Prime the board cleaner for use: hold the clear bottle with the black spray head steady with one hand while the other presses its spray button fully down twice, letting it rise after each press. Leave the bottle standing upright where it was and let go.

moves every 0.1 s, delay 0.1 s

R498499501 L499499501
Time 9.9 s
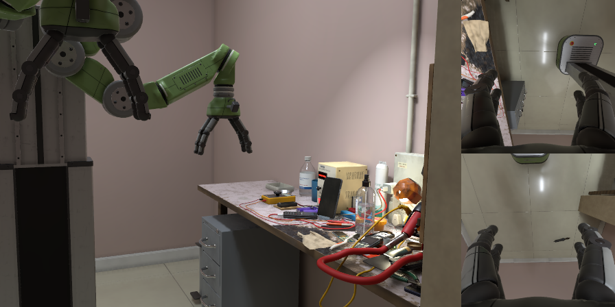C507 R453504386500600500592500539126t518426647i518574647m482574647r482426647e396457436 L493533555500600500408500461126t518574647i518426647m482426647r482574647e427498529

Rt500508503i500496502m500496502r500504502
Rt500537510i500481507m500481507r500519507
Rt500569507i500458510m500458510r500542510
Rt500590489i500447507m500447507r500553507 L498499500
Rt500577476i500452502m500452502r500548502
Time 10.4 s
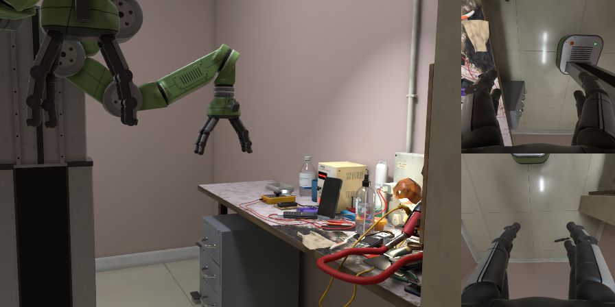C507 R453504386500600500592500539055t518477657i518548655m482548655r482452655e396457436 L494533555500600500408500461126t518574647i518426647m482426647r482574647e427497529

Rt500544479i500470499m500470499r500530499
Rt500520487i500490499m500493500r500507500
Rt499515489i500481498m500497499r500503499
Rt496505495i500475490m500495492r500505492
Rt488488502i500475473m500492475r500508474
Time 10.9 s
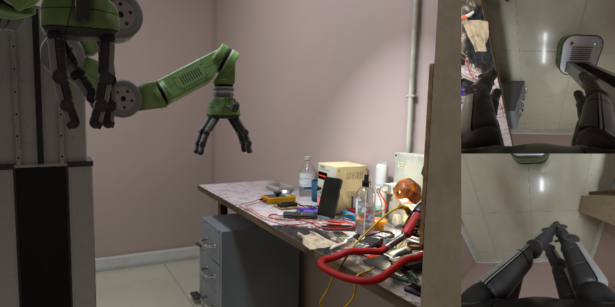C507 R453504386500600500592500539000t518523644i518532658m482512656r482488656e396457436 L493532555500600500408500461126t518574647i518426647m482426647r482574647e427497529

Rt484479501i500479457m500499458r500501458
Ri500486458m500503463r500497463
Rt496490500i500497472m500505475r500495476
Rt497494500i500505493m500502492r500498492
Ri500502497m500503497r500497496
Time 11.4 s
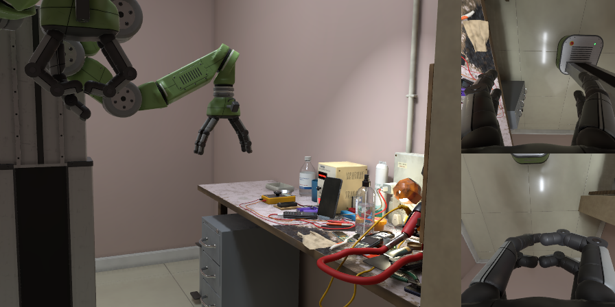C507 R453504386500600500592500539000t502502645i518511612m482509611r482491611e396457436 L493532555500600500408500461126t518574647i518426647m482426647r482574647e427497529

Rt498498500i500501497m500502498 Lt500499500i500501500m500501500r500499500
R499498503499497499500i500500497m500501498r500499498 L500500503502503500500t500494500i500506500m500506500r500494500
R502496507499493499500 L502501507506507501500t500488500i500512500m500512500r500488500
R505494511498488499500t500499501i500499500 L505502513510512503500t500489500i500512500m500512500r500488500
R508491515496483498500t500501501i500499499 L507503518513516505500t500491500i500509500m500509500r500491500e510504503
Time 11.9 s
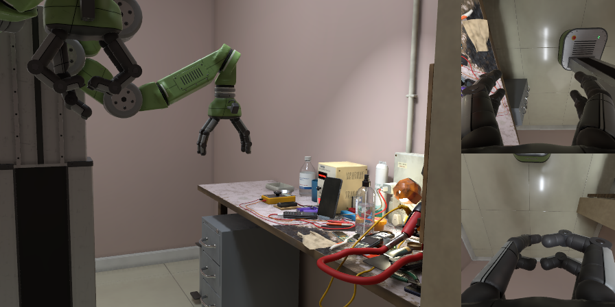C507 R455502388501600498588500548000t500499646i518512609m482511608r482489608e397458437 L495533558498600509405501470110t518563647i518437647m482437647r482563647e428498529

R511489520495478497500 L510503522517521508500t500495500e512505503
R513486523495473497500t500502500 L513502526521526510500t500503501i500505501m500505501r500495501e512506502
R515484527493468497500t500501500 L518500529524531512500t500493502i500519501m500519501r500481501
R516483530492465497500 L521499531526535515500t500500499i500500499m500500499r500500499
R517482531491464498500 L524496531527536518500t500495500i500504500m500504500r500496500
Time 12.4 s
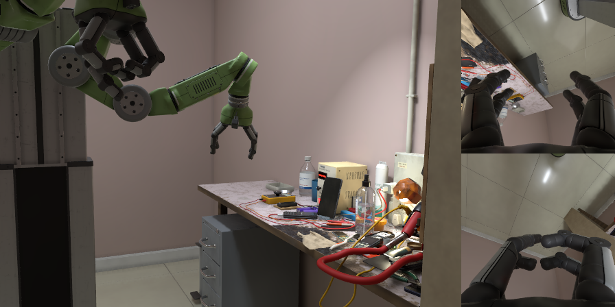C507 R463496399509599490557503582000t500500647i518512608m482511608r482489608e397461445 L502534572492590543402486512091t518557648i518450648m482450648r482550648e434500530

R517482532490464498500 L527493529527536520500t500502499i500491499m500491499r500509499
R516482533490464498500 L530492527528536522500t500501499
R516481533490464499500 L532491525528535523500
R516481533489464499500 L533490522528534524500
R515481533488465499500 L535490519528534525500
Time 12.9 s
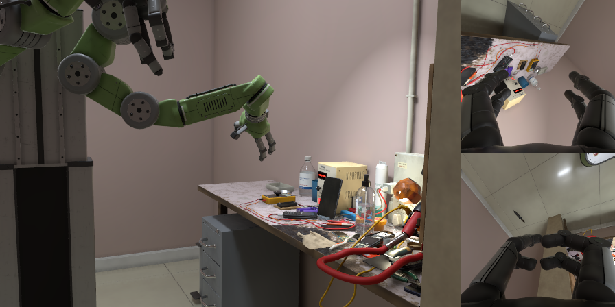C507 R473486416522596482493520598000t500500647i518512608m482511608r482489608e398462457 L519530588504556583441435547099t518558647i518443647m482443647r482557647e440505529

R515481533487465499500 L537490516528533526500
R514481533486465499500 L539490513529532527500
R514481534486466499500 L540491509531531527500
R514481534485467499500 L540492506531530526500
R513480534484466499500e498495518 L541494502532530526500
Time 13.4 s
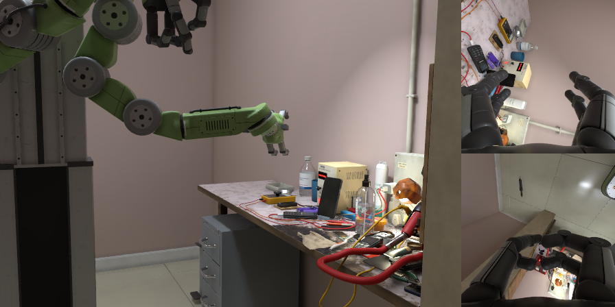C507 R482476433537590477438542566000t500500647i518512608m482511608r482489608e397462467 L541523595537518591506402517100t518558646i518443647m482443647r482557647e441509530

R513481534484467499500 L541495500533530526500
R512480534483468499500 L539497496533529525500
R511481535482468499500 L538500493534528523500
R510481533482470499500 L536501492533527521500
R510483531483473499500 L533503491532526519500
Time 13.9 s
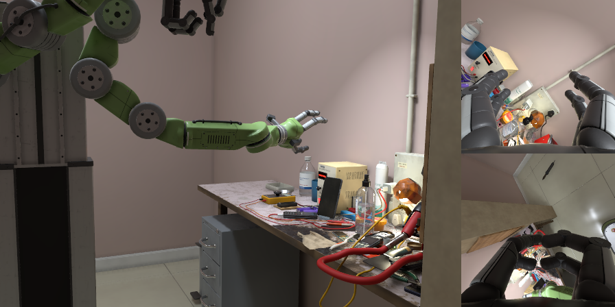C507 R490466452553582477416555503000t500500647i518511608m482511608r482489608e396461477 L565521592576495564541426446100t518558646i518442647m482443647r482557647e443511532

R508485527485476499500 L527504491528523515500
R505488520489483499500 L517505493520517511500
R503492513493488499500 L510503495514512508500
R501493510494491499500 L507501496512510506500
R501494510494491499500 L508499495511509505500
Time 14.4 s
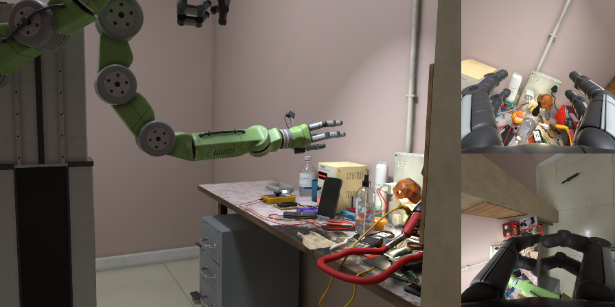C507 R495459463561576479423552463000t500500647i518511608m482511608r482489608e396460482 L578524588594495534530464412100t518558646i518442647m482443647r482557647e447523537

R502493512493490499500 L509501495511510505500
R502491515491488499500 L510505494514512506500
R503490517490487498500 L512504493517514506500
R502491516491488498500 L510504494516513505500
R501493512493491499500 L506503495512510504500
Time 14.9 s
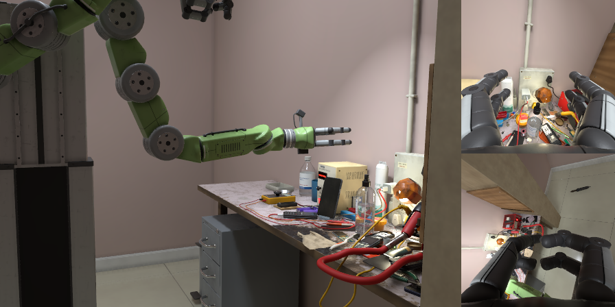C507 R497455470567572481434545440000t500500647i518511608m482511608r482489608e396460485 L584525583599498513513492401100t518558646i518442647m482443647r482557647e452526541

R500496505 L502502498506506502500
R499498501
hold
hold
hold
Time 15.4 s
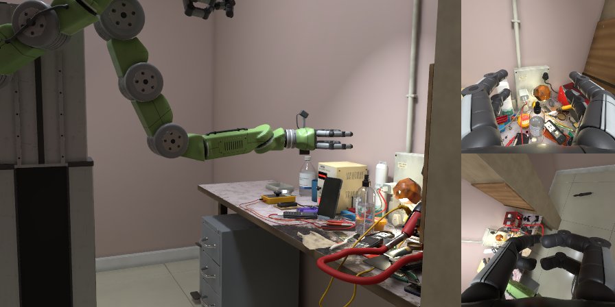C507 R498454472568571482438543434000t500500647i518511608m482511608r482489608e396459487 L586526582600499505505500400100t518558646i518442647m482443647r482557647e454525543

hold
R497499501 L498498501
R496499501
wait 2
R498499501500499500500
L498499500
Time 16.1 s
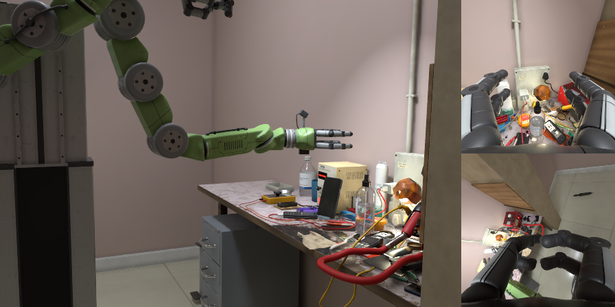C507 R497454472568571482438543434000t500500647i518511608m482511608r482489608e395460487 L585526582600500505505500400100t518558646i518442647m482443647r482557647e454525543

R499500500 L498500500
R499504500e500503501 L498504500e501504501
R498510500e500509501 L499509500e502510501
R498516500e500516501 L499515501e502516501
R498520500e501520501 L499519501e502519501
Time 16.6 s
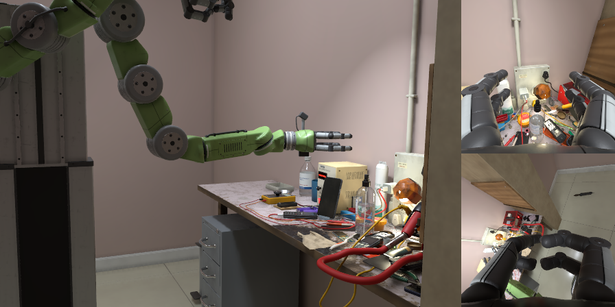C507 R497456472568571482438543434000t500500647i518511608m482511608r482489608e395461486 L585529582600500505505500400100t518558646i518442647m482443647r482557647e454527543

R498525500e500524501 L499524500e501521501
R498526501e500525501 L499524500e501521500
R499523501e501523501 L498523500e501521501
R498521501e501521501 L498521500e501521501
R498520500e501520501 L498520500e501521501
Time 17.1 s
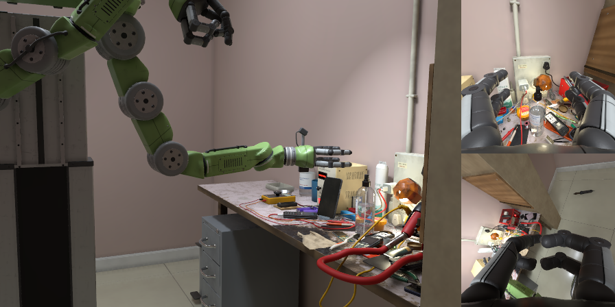C507 R497469472568571482438543434000t500500647i518511608m482511608r482489608e395474486 L585541582600500505505500400100t518558646i518442647m482443647r482557647e454539543

R498520500e501521501 L499519500e502520501
R498519500e501520501 L499518501e502520501
R498520500e501520501 L499519501e502520501
R499521501e501521501 L499520500e501520501
R499519501e501520501 L499519500e501520500
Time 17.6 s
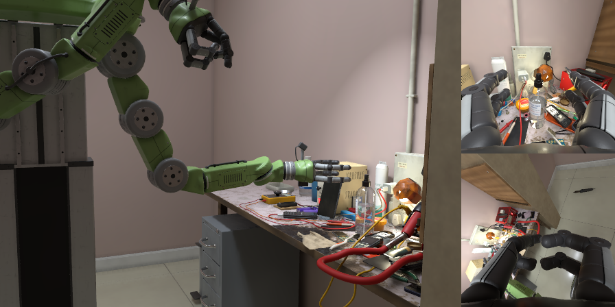C507 R497480472568571482438543434000t500500647i518511608m482511608r482489608e395485486 L585553582600500505505500400100t518558646i518442647m482443647r482557647e454550543

R498519500e501519501 L498518500e501520500
R498519500e501519501 L498518500e501520501
R498519500e501520501 L499519500e501520501
R498519501e501520501 L499519500e502520501
R499520501e501520501 L499520500e501520501
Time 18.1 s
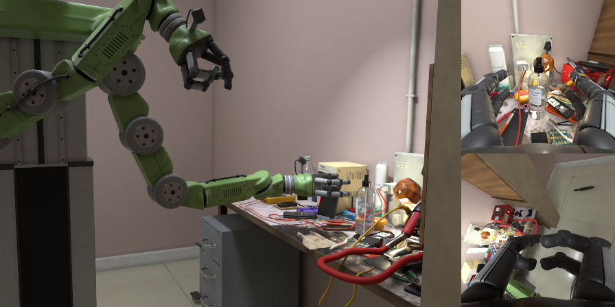C507 R497491472568571482438543434000t500500647i518511608m482511608r482489608e395496486 L585564582600500505505500400100t518558646i518442647m482443647r482557647e454561543

R499520500e501520501 L499519501e501520501
R498519500e501520501 L499518501e501520501
R498517500e502518501 L498516500e501520500
R498512501e502514501 L498512500e501519500
R499506500 L499506500e501511501
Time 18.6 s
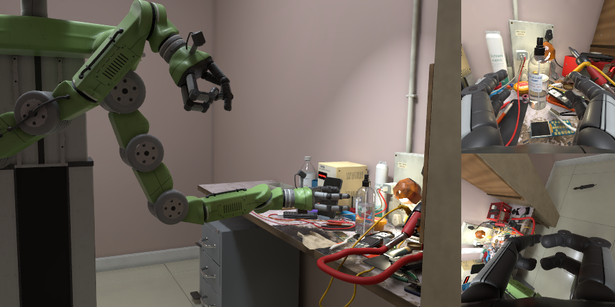C507 R497502472568571482438543434000t500500647i518511608m482511608r482489608e395507486 L585575582600500505505500400100t518558646i518442647m482443647r482557647e454572543

hold
R498500500
hold
hold
hold
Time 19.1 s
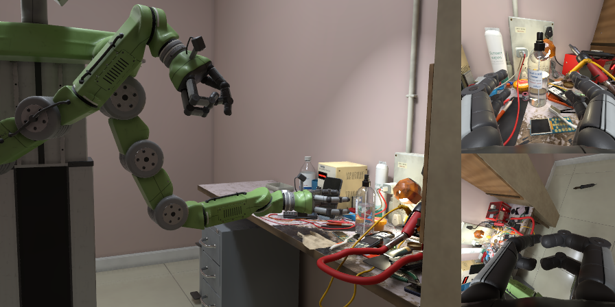C507 R497504472568571482438543434000t500500647i518511608m482511608r482489608e395509486 L585576582600499505505500400100t518558646i518442647m482443647r482557647e454575543

L503501500t500491500i500504500m500504500r500496500
L508502500
L515503500500500501500t500494500i500505500m500504500r500496500
L520505501t500499500i500505500m500505500r500495500
L522504501t500501500i500505500
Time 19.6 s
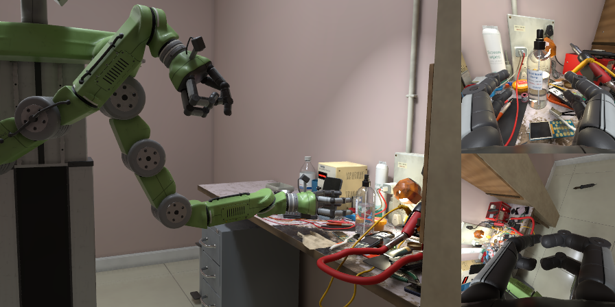C507 R497504472568571482438543434000t500500647i518511608m482511608r482489608e395509486 L590578582600500505505500400088t518550646i518447647m482446647r482554647e460573545

L522503501t500500501i500505500m500505500r500495500
L522502501t500498500i500505500m500505500r500495500
L522501501t500497500i500505500m500505500r500495500
L517500501t500497500i500505500m500505500r500495500
L510499501t500497500i500505500m500505500r500495500
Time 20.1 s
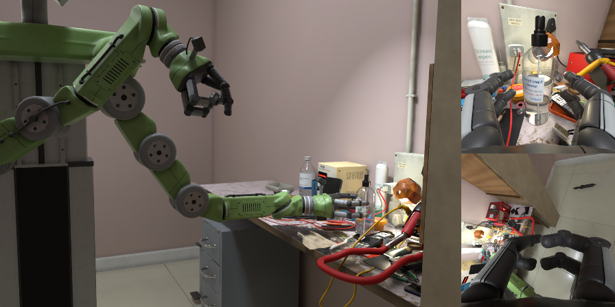C507 R497504472568571482438543434000t500500647i518511608m482511608r482489608e395509486 L602580583600500505505500400080t518549647i518453647m482453647r482547647e470567548

L504499500t500497500i500505500m500505500r500495500
Lt500497500i500505500m500505500r500495500
Lt500496500i500505500m500505500r500495500
Lt500496500i500505500m500505500r500495500
Lt500495500i500505500m500505500r500495500
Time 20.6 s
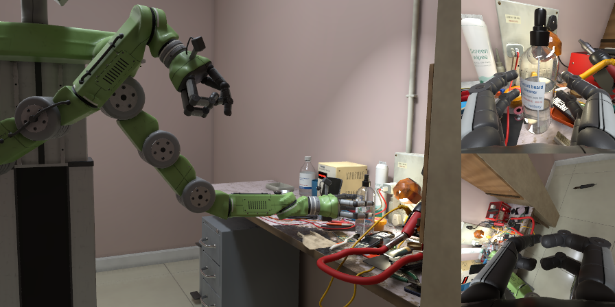C507 R497504472568571482438543434000t500500647i518511608m482511608r482489608e395509486 L605580583600500505505500400068t518544647i518460647m482460647r482540647e473564549

Lt500495500i500505500m500505500r500495500
Lt500495500i500505500m500505500r500495500
Lt500495500i500505500m500505500r500495500
Lt500495500i500500499m500501500r500499500
Lt500495500i500499500m500499500r500500499
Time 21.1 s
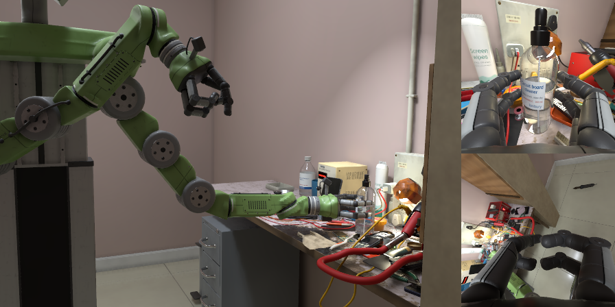C507 R497504472568571482438543434000t500500647i518511608m482511608r482489608e395509486 L605580583600501505505500400055t518537647i518466647m482466647r482535647e473564549

Lt500496499i500508499m500507499r500493499
Lt500487497i500524494m500523494r500478495
Lt500478494i500536488m500536488r500466489
Lt500474492i500538485m500538485r500462486
Li500537486m500537486
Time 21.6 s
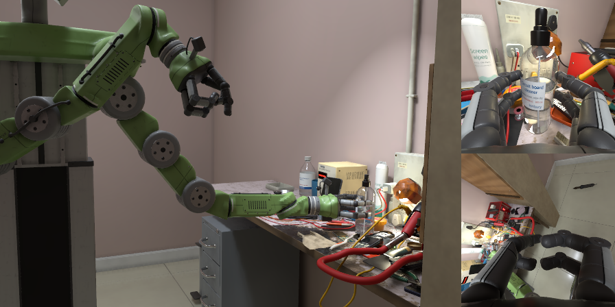C507 R497504472568571482438543434000t500500647i518511608m482511608r482489608e395509486 L605580583600501505505500400050t518534646i518468646m482468646r482534646e473564549

hold
hold
L498498499
hold
hold
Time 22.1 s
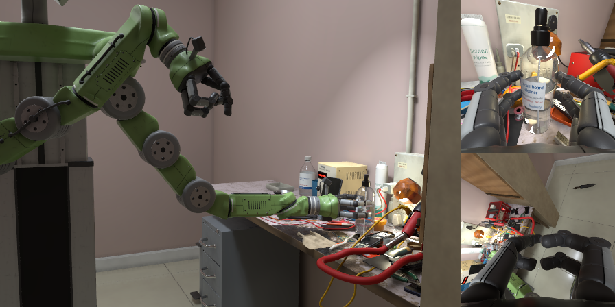C507 R497504472568571482438543434000t500500647i518511608m482511608r482489608e395509486 L605580583600501505505500400049t518533646i518468646m482468646r482533646e473564549

hold
L498492500500501500500
L498485500500503500500
L497476500500505499500
L495470499500506499500
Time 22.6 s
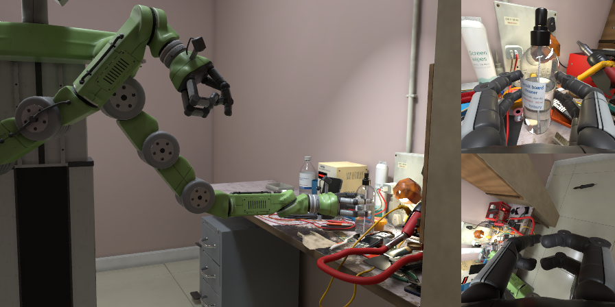C507 R497504472568571482438543434000t500500647i518511608m482511608r482489608e395509486 L605578582600501503503500400049t518533646i518468646m482468646r482533646e472565549

L490465497500507500500
L485463493500509500500
L478463487500511500500
L473463480500512499500
L469468472500512499500
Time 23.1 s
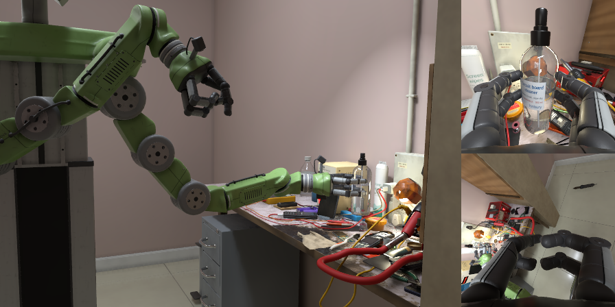C507 R497504472568571482438543434000t500500647i518511608m482511608r482489608e395509486 L598559577599501487487500401049t518533646i518468646m482468646r482533646e466567550

L466473467500513499500
L465480464500514500500
L466484462499514499500
L467487459499514499500
L468490457500514499500
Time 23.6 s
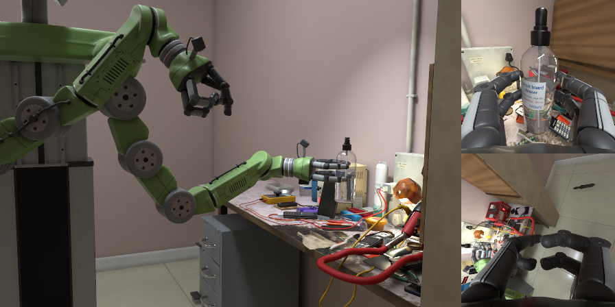C507 R497504472568571482438543434000t500500647i518511608m482511608r482489608e395509486 L582548561594501467467500406049t518533646i518468646m482468646r482533646e458572546

L468492456500514499500
L469494456500514499500
L470495456499514499500
L470496455499514499500
L471497454500514499500
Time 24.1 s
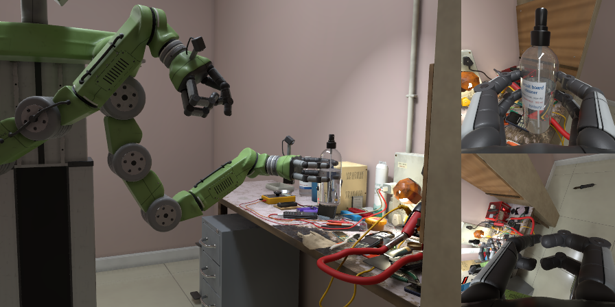C507 R497504472568571482438543434000t500500647i518511608m482511608r482489608e395509486 L564545534583501444444500417049t518533646i518468646m482468646r482533646e447576538

L471498454500514499500
L471498455499514500500
R499499501 L471499454499514500500
R504500499 L471499454500514499500
R510501498 L471499454500514499500
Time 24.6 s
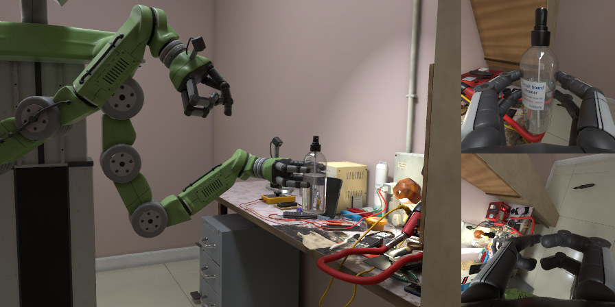C507 R497504472568571482438543434000t500500647i518511608m482511608r482489608e396509486 L548545510568501426426499432049t518533646i518468646m482468646r482533646e439578533

R517502496 L471499454499514499500
R521503494 L471500455499514500500
R523505493499500499500 L470499455499514500500
R522506494 L470499457499513499500e493503496
R520507495 L472499462499512499500e494503496
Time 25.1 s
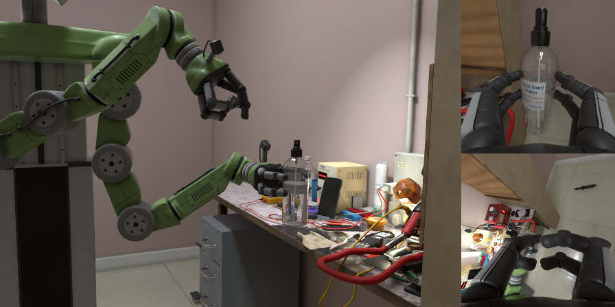C507 R507506470568571482438542434000t500500647i518511608m482511608r482489608e401506485 L535546487551501414414499449049t518533646i518468646m482468646r482533646e434579530

R517508496 L475499467500511500500e496502497
R513509497 L478498472500509500500e496500498
R510510497 L480499478499508499500e496501499
R506509498 L484499483499507499500e498501499
R503510499 L488498488e500500499
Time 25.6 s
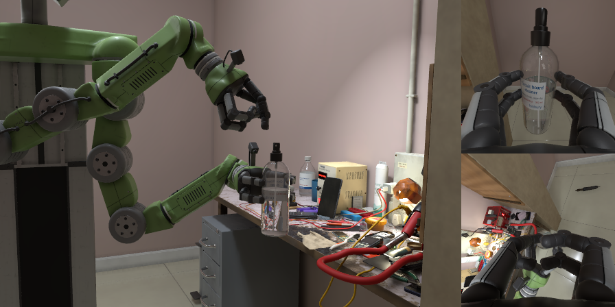C507 R517511467568571482438542434000t500500647i518511608m482511608r482489608e406504484 L522546470535500406406500465049t518533646i518468646m482468646r482533646e431580528

R501508500 L493498494500502500500e500500500
R500506501 Le501500500
R499502501
hold
hold
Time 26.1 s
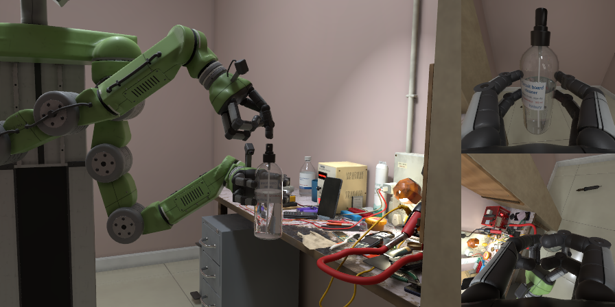C507 R518515467568571482438542434000t500500647i518511608m482511608r482489608e407506484 L519546467532501405405500468049t518533646i518468646m482468646r482533646e430580528

hold
R498504500
R498510500
R497513501
R497513501
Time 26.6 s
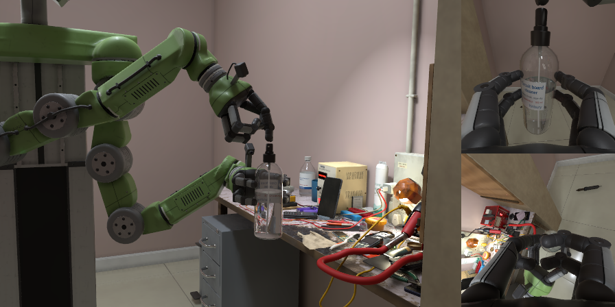C507 R518518466568571482439542433000t500500647i518511608m482511608r482489608e406508484 L519546467532501405405500468049t518533646i518468646m482468646r482533646e430580528

R497515501
R497516501
R497516501
R498516501
R498515501
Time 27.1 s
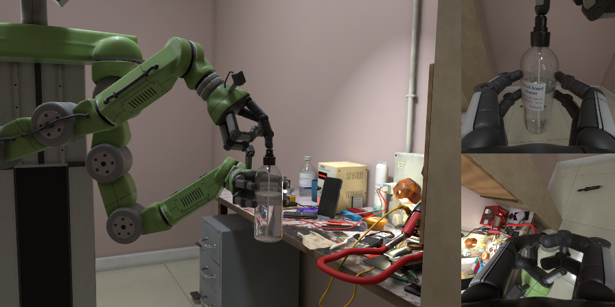C507 R518521466570569481439543433000t501498648i518511608m482511608r482489608e405512484 L519547467532501405405499468049t518533646i518468646m482468646r482533646e430580528

Rt499504498
R499515501501501503500t499505498
R499515501t498506497
Rt498507497
Rt498506497
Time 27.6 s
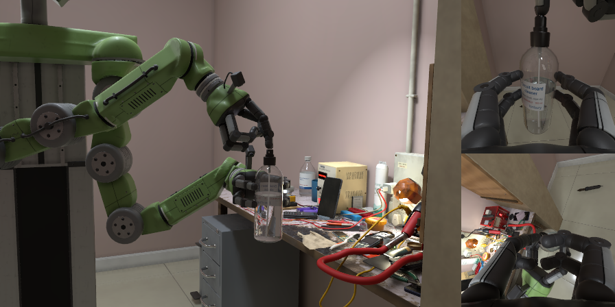C507 R517521466570569481439544434000t501497648i518511608m482511608r482489608e405513484 L519547467532501405405499468049t518533646i518468646m482468646r482533646e430580528

R499514501
R499509501t498507497
R500503501t498509496
R501497500t498509496
R500493500t498505497
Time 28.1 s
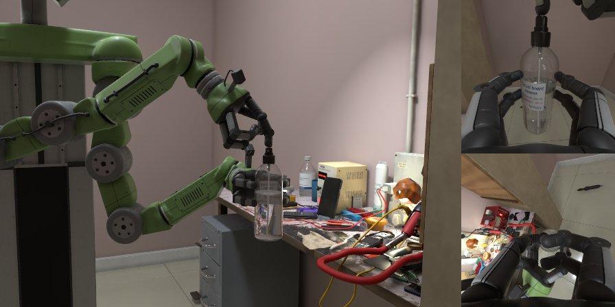C507 R518519467569570482439544434000t500500647i518511608m482511608r482489608e405511484 L519546467532500405405500468049t518533646i518468646m482468646r482533646e430580528

R499493500t499505497
R498494500t499505497
Rt500503498
R498499500t500498501
R498504501t500493504
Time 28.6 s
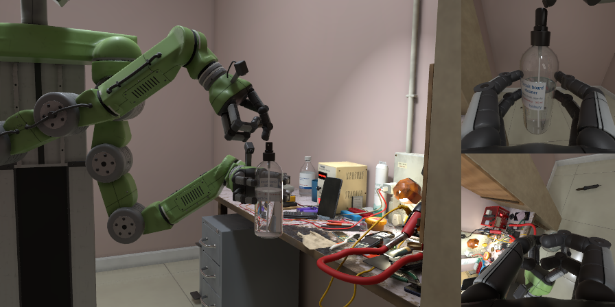C507 R518516466568571482438543434000t499508642i518511608m482511608r482489608e407507484 L519545467532500405405500468049t518533646i518468646m482468646r482533646e430580528

R498507501t501497503
R498510501t501500501
R497513501t501496502
R497516501
R497517501t500494502
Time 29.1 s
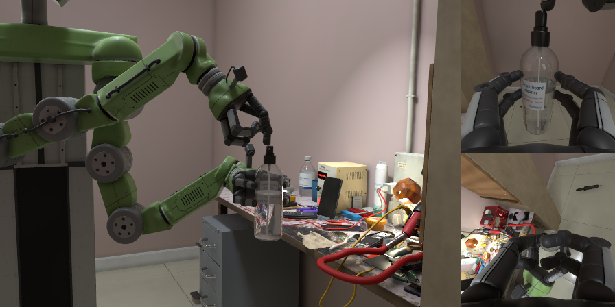C507 R518519466569570481438543434000t501503645i518511608m482511608r482489608e406511484 L520547467532501405405499468049t518533646i518468646m482468646r482533646e430580528

R498517501t499494502
R499516502
R499514502
Rt498497501
R500507501 L498491500499501498500
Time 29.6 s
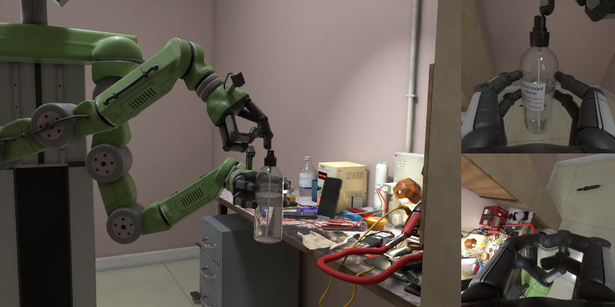C507 R517521466569569481439543434000t502499647i518511608m482511608r482489608e405513484 L520548467532501405405498468049t518533646i518468646m482468646r482533646e430580528

R501501501t497498501
R502495501t498499501
R501491501t498498501
R500491501
R499492501
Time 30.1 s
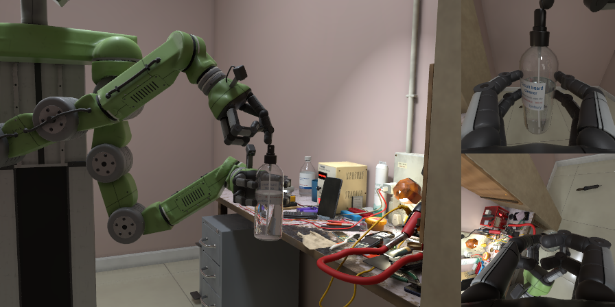C507 R518518466568571481438543434000t499500646i518511608m482511608r482489608e406509484 L520546467531500405405499469049t518533646i518468646m482468646r482533646e431580528

Rt500500501
R498496501t501499501
Rt501500500
Rt501499500
Rt501502499
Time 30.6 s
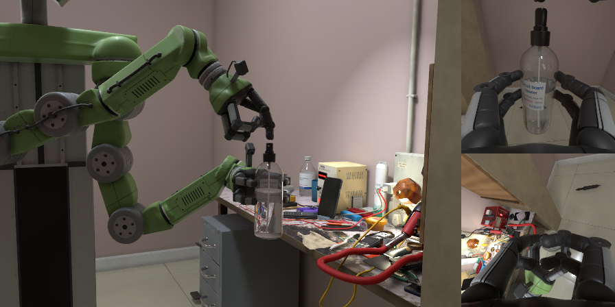C507 R518516466568571482438543434000t499498648i518511608m482511608r482489608e407507484 L519546467531500405405500469049t518533646i518468646m482468646r482533646e431580528

hold
R498496500 L500499503500499500500
R497493501 L504499507500498500500
R493488502 L508498513500496500500
R489483503 L512498518500494500500
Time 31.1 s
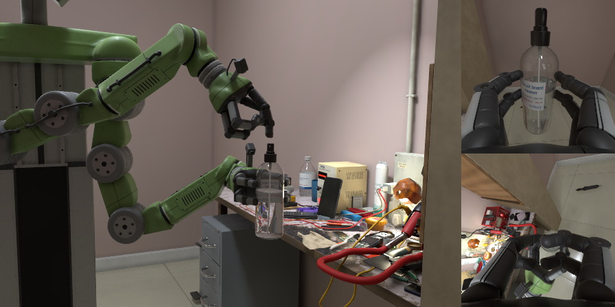C507 R518514466568571481438543434000t500500647i518511608m482511608r482489608e407506484 L520546468532500405405499468049t518533646i518468646m482468646r482533646e431580528

R485480505 L516498523500493500500
R480481506 L519498528500492500500
R476483507 L522498533500490500500
R472486508e484499504 L524498538500489499500
R467488509e482503504 L526497543500488499500e506498503
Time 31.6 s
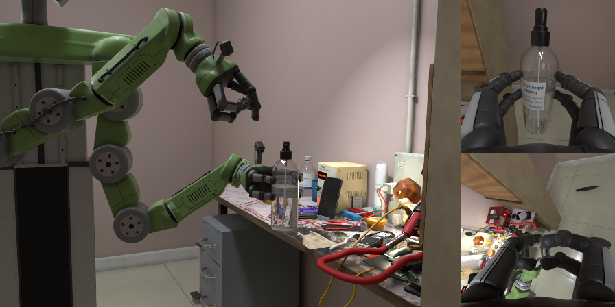C507 R508505469569570481438543434000t500500647i518511608m482511608r482489608e401505485 L532546483546500411411499454049t518533646i518468646m482468646r482533646e435579530

R463490510 L526497545500487500500
R465492509 L526498545500487500500
R472496507 L526497545500487500500
R483498505 L526498545500486500500
R492499502500500501500 L526498545500486500500
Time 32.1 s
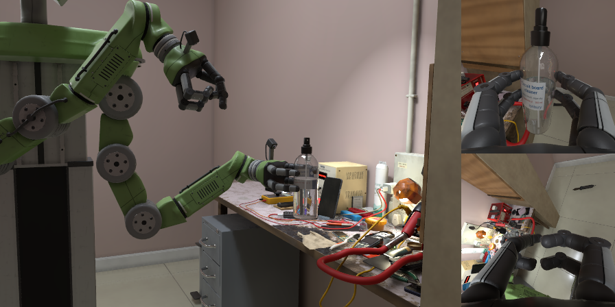C507 R493501473569570482438543434000t500500647i518511608m482511608r482489608e393509487 L546545505563500423423499437049t518533646i518468646m482468646r482533646e440578533

L527498546500487500500
L526498545500487500500
L526499545501486500500
Re501498500 L526499545500486500500e515499511
L526500544500487499500
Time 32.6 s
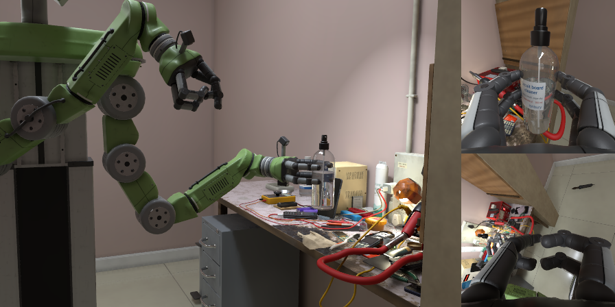C507 R492501473568571482438543434000t500500647i518511608m482511608r482489608e392509487 L561545530580501439439500420049t518533646i518468646m482468646r482533646e447576538

L527502544500487500500
L529502544500486500500
L529504543501486500500
L530506541501486500500
L531508540500486500500
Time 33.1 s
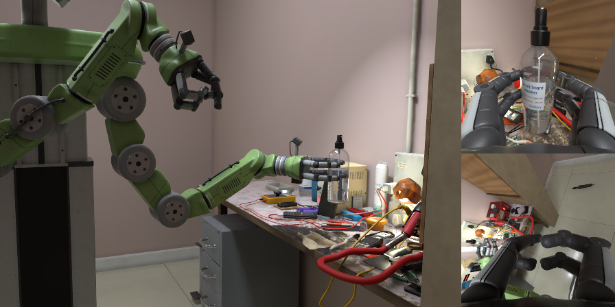C507 R492501473568571482438543434000t500500647i518511608m482511608r482489608e392509487 L577547554591500459459500409049t518533646i518468646m482468646r482533646e456573545

L531512538500486500500
L532516536500486500500
L532522532500487500500
L530527527500487500500
L525532521500487500500
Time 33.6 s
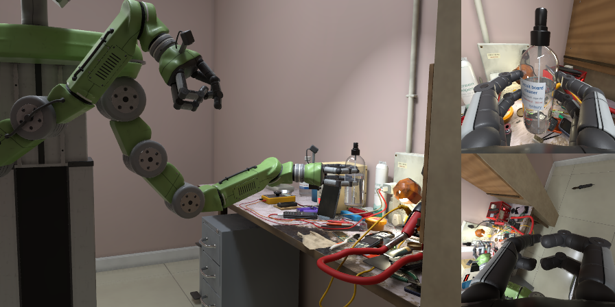C507 R492501473568571482438543434000t500500647i518511608m482511608r482489608e392509487 L597557576599500484484499401049t518533646i518468646m482468646r482533646e468567551

L519534514501488500500
L512532507501490500500
L506529503500492500500
L502524500500494501500
L501518499500495501500
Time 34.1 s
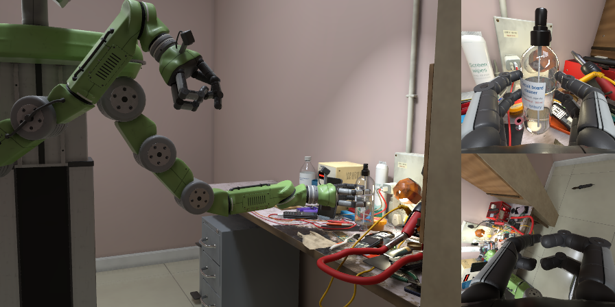C507 R492501473568571482438543434000t500500647i518511608m482511608r482489608e392509487 L605573583600500500500500400049t518533646i518468646m482468646r482533646e472565550

L499511500500496500500e504495498
L499506500
L498503499
L498502500
hold
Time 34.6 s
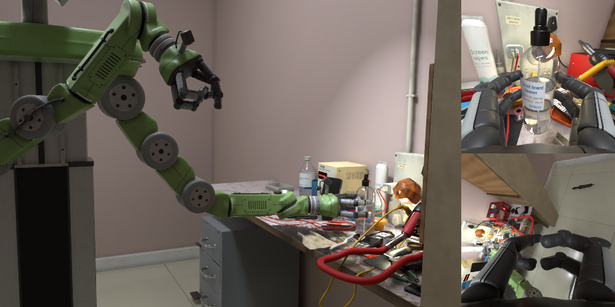C507 R492501473568571482438543434000t500500647i518511608m482511608r482489608e392509487 L605580583600500506506500400049t518533646i518468646m482468646r482533646e473564549

hold
hold
L498499500t500487497i500519495m500519495r500480495
Lt499500500i500501500m500501500r500499500
Lt500501500i500499500m500499500r500501500
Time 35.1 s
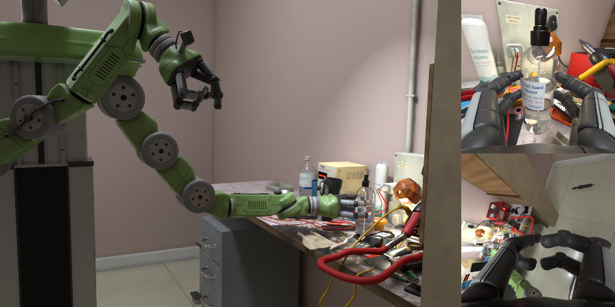C507 R491501473568571482438543434000t500500647i518511608m482511608r482489608e392509487 L605580583600500506506500400050t518533646i518468646m482468646r482533646e473564549

Lt500501500i500499500m500499500r500501500
Lt500501500i500499500m500499500r500501500
Lt500502500i500498500m500498500r500502500
Lt500509500i500491500m500491500r500508500
Lt500514500i500486500m500486500r500513500
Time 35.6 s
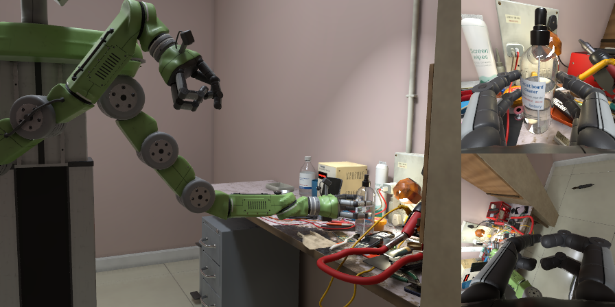C507 R491501473568571482438543434000t500500647i518511608m482511608r482489608e392509487 L605580583600500506506500400056t518536646i518465646m482465646r482536646e473564549

Lt500517500i500482500m500483500r500517500
Lt500514500i500484500m500484500r500516500
hold
hold
hold
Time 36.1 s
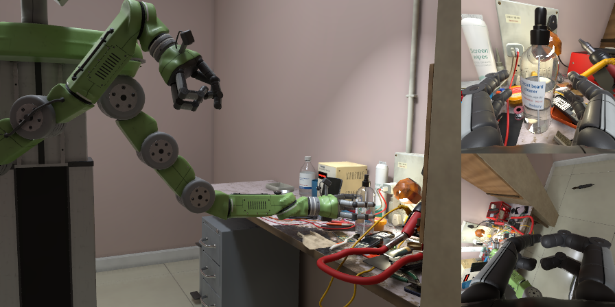C507 R491501473568571482438543434000t500500647i518511608m482511608r482489608e392509487 L605580583600500506506500400097t518557647i518444647m482444647r482556647e473564549

hold
hold
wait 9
L495498499
L487498499
L477497499
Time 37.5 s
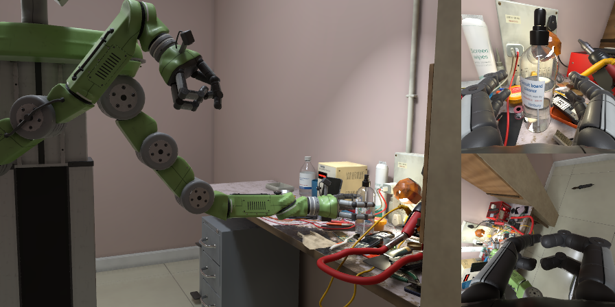C507 R492501473568571482438543434000t500500647i518511608m482511608r482489608e392509487 L604580582600500506506500400099t518558647i518442647m482442647r482558647e472565549

L466494499
L460491499
L459488498
L460485498
L462482498
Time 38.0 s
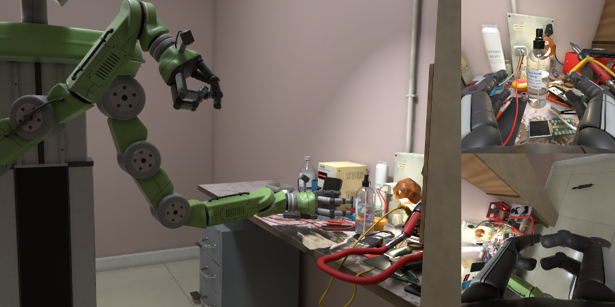C507 R491501473568571482438543434000t500500647i518511608m482511608r482489608e392509487 L585577582600501506506500400100t518558647i518442647m482442647r482558647e456574543

L468482498e476510491
L475485499e483508494
L485490500e491504497
Le498500499
hold
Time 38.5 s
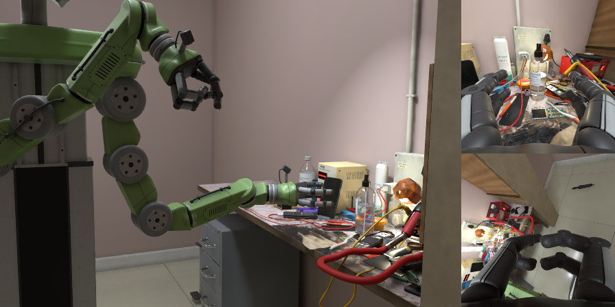C507 R491501473568571482438543434000t500500647i518511608m482511608r482489608e392509487 L572570581600501506506500400100t518558647i518442647m482442647r482558647e444579539

hold
hold
hold
hold
hold
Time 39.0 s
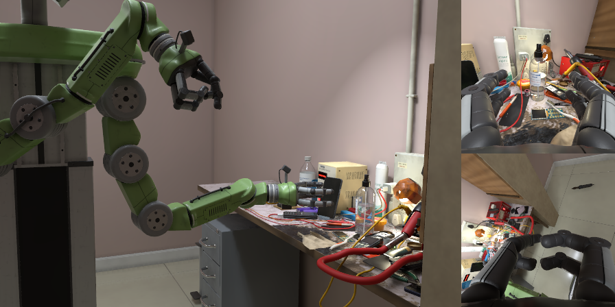C507 R491501473568571482438543434000t500500647i518511608m482511608r482489608e392509487 L573570581600500506506500400100t518558647i518442647m482442647r482558647e444578539

hold
hold
hold
hold
hold
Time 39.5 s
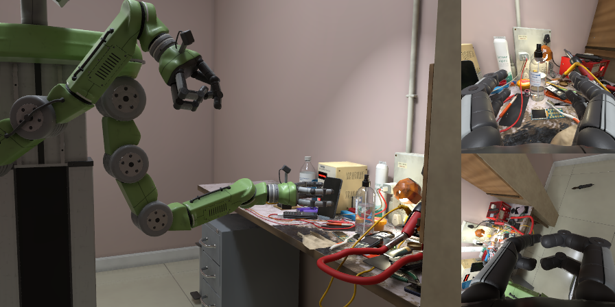C507 R491501473568571482438543434000t500500647i518511608m482511608r482489608e392509487 L573570581600500506506500400100t518558647i518442647m482442647r482558647e444578539

done
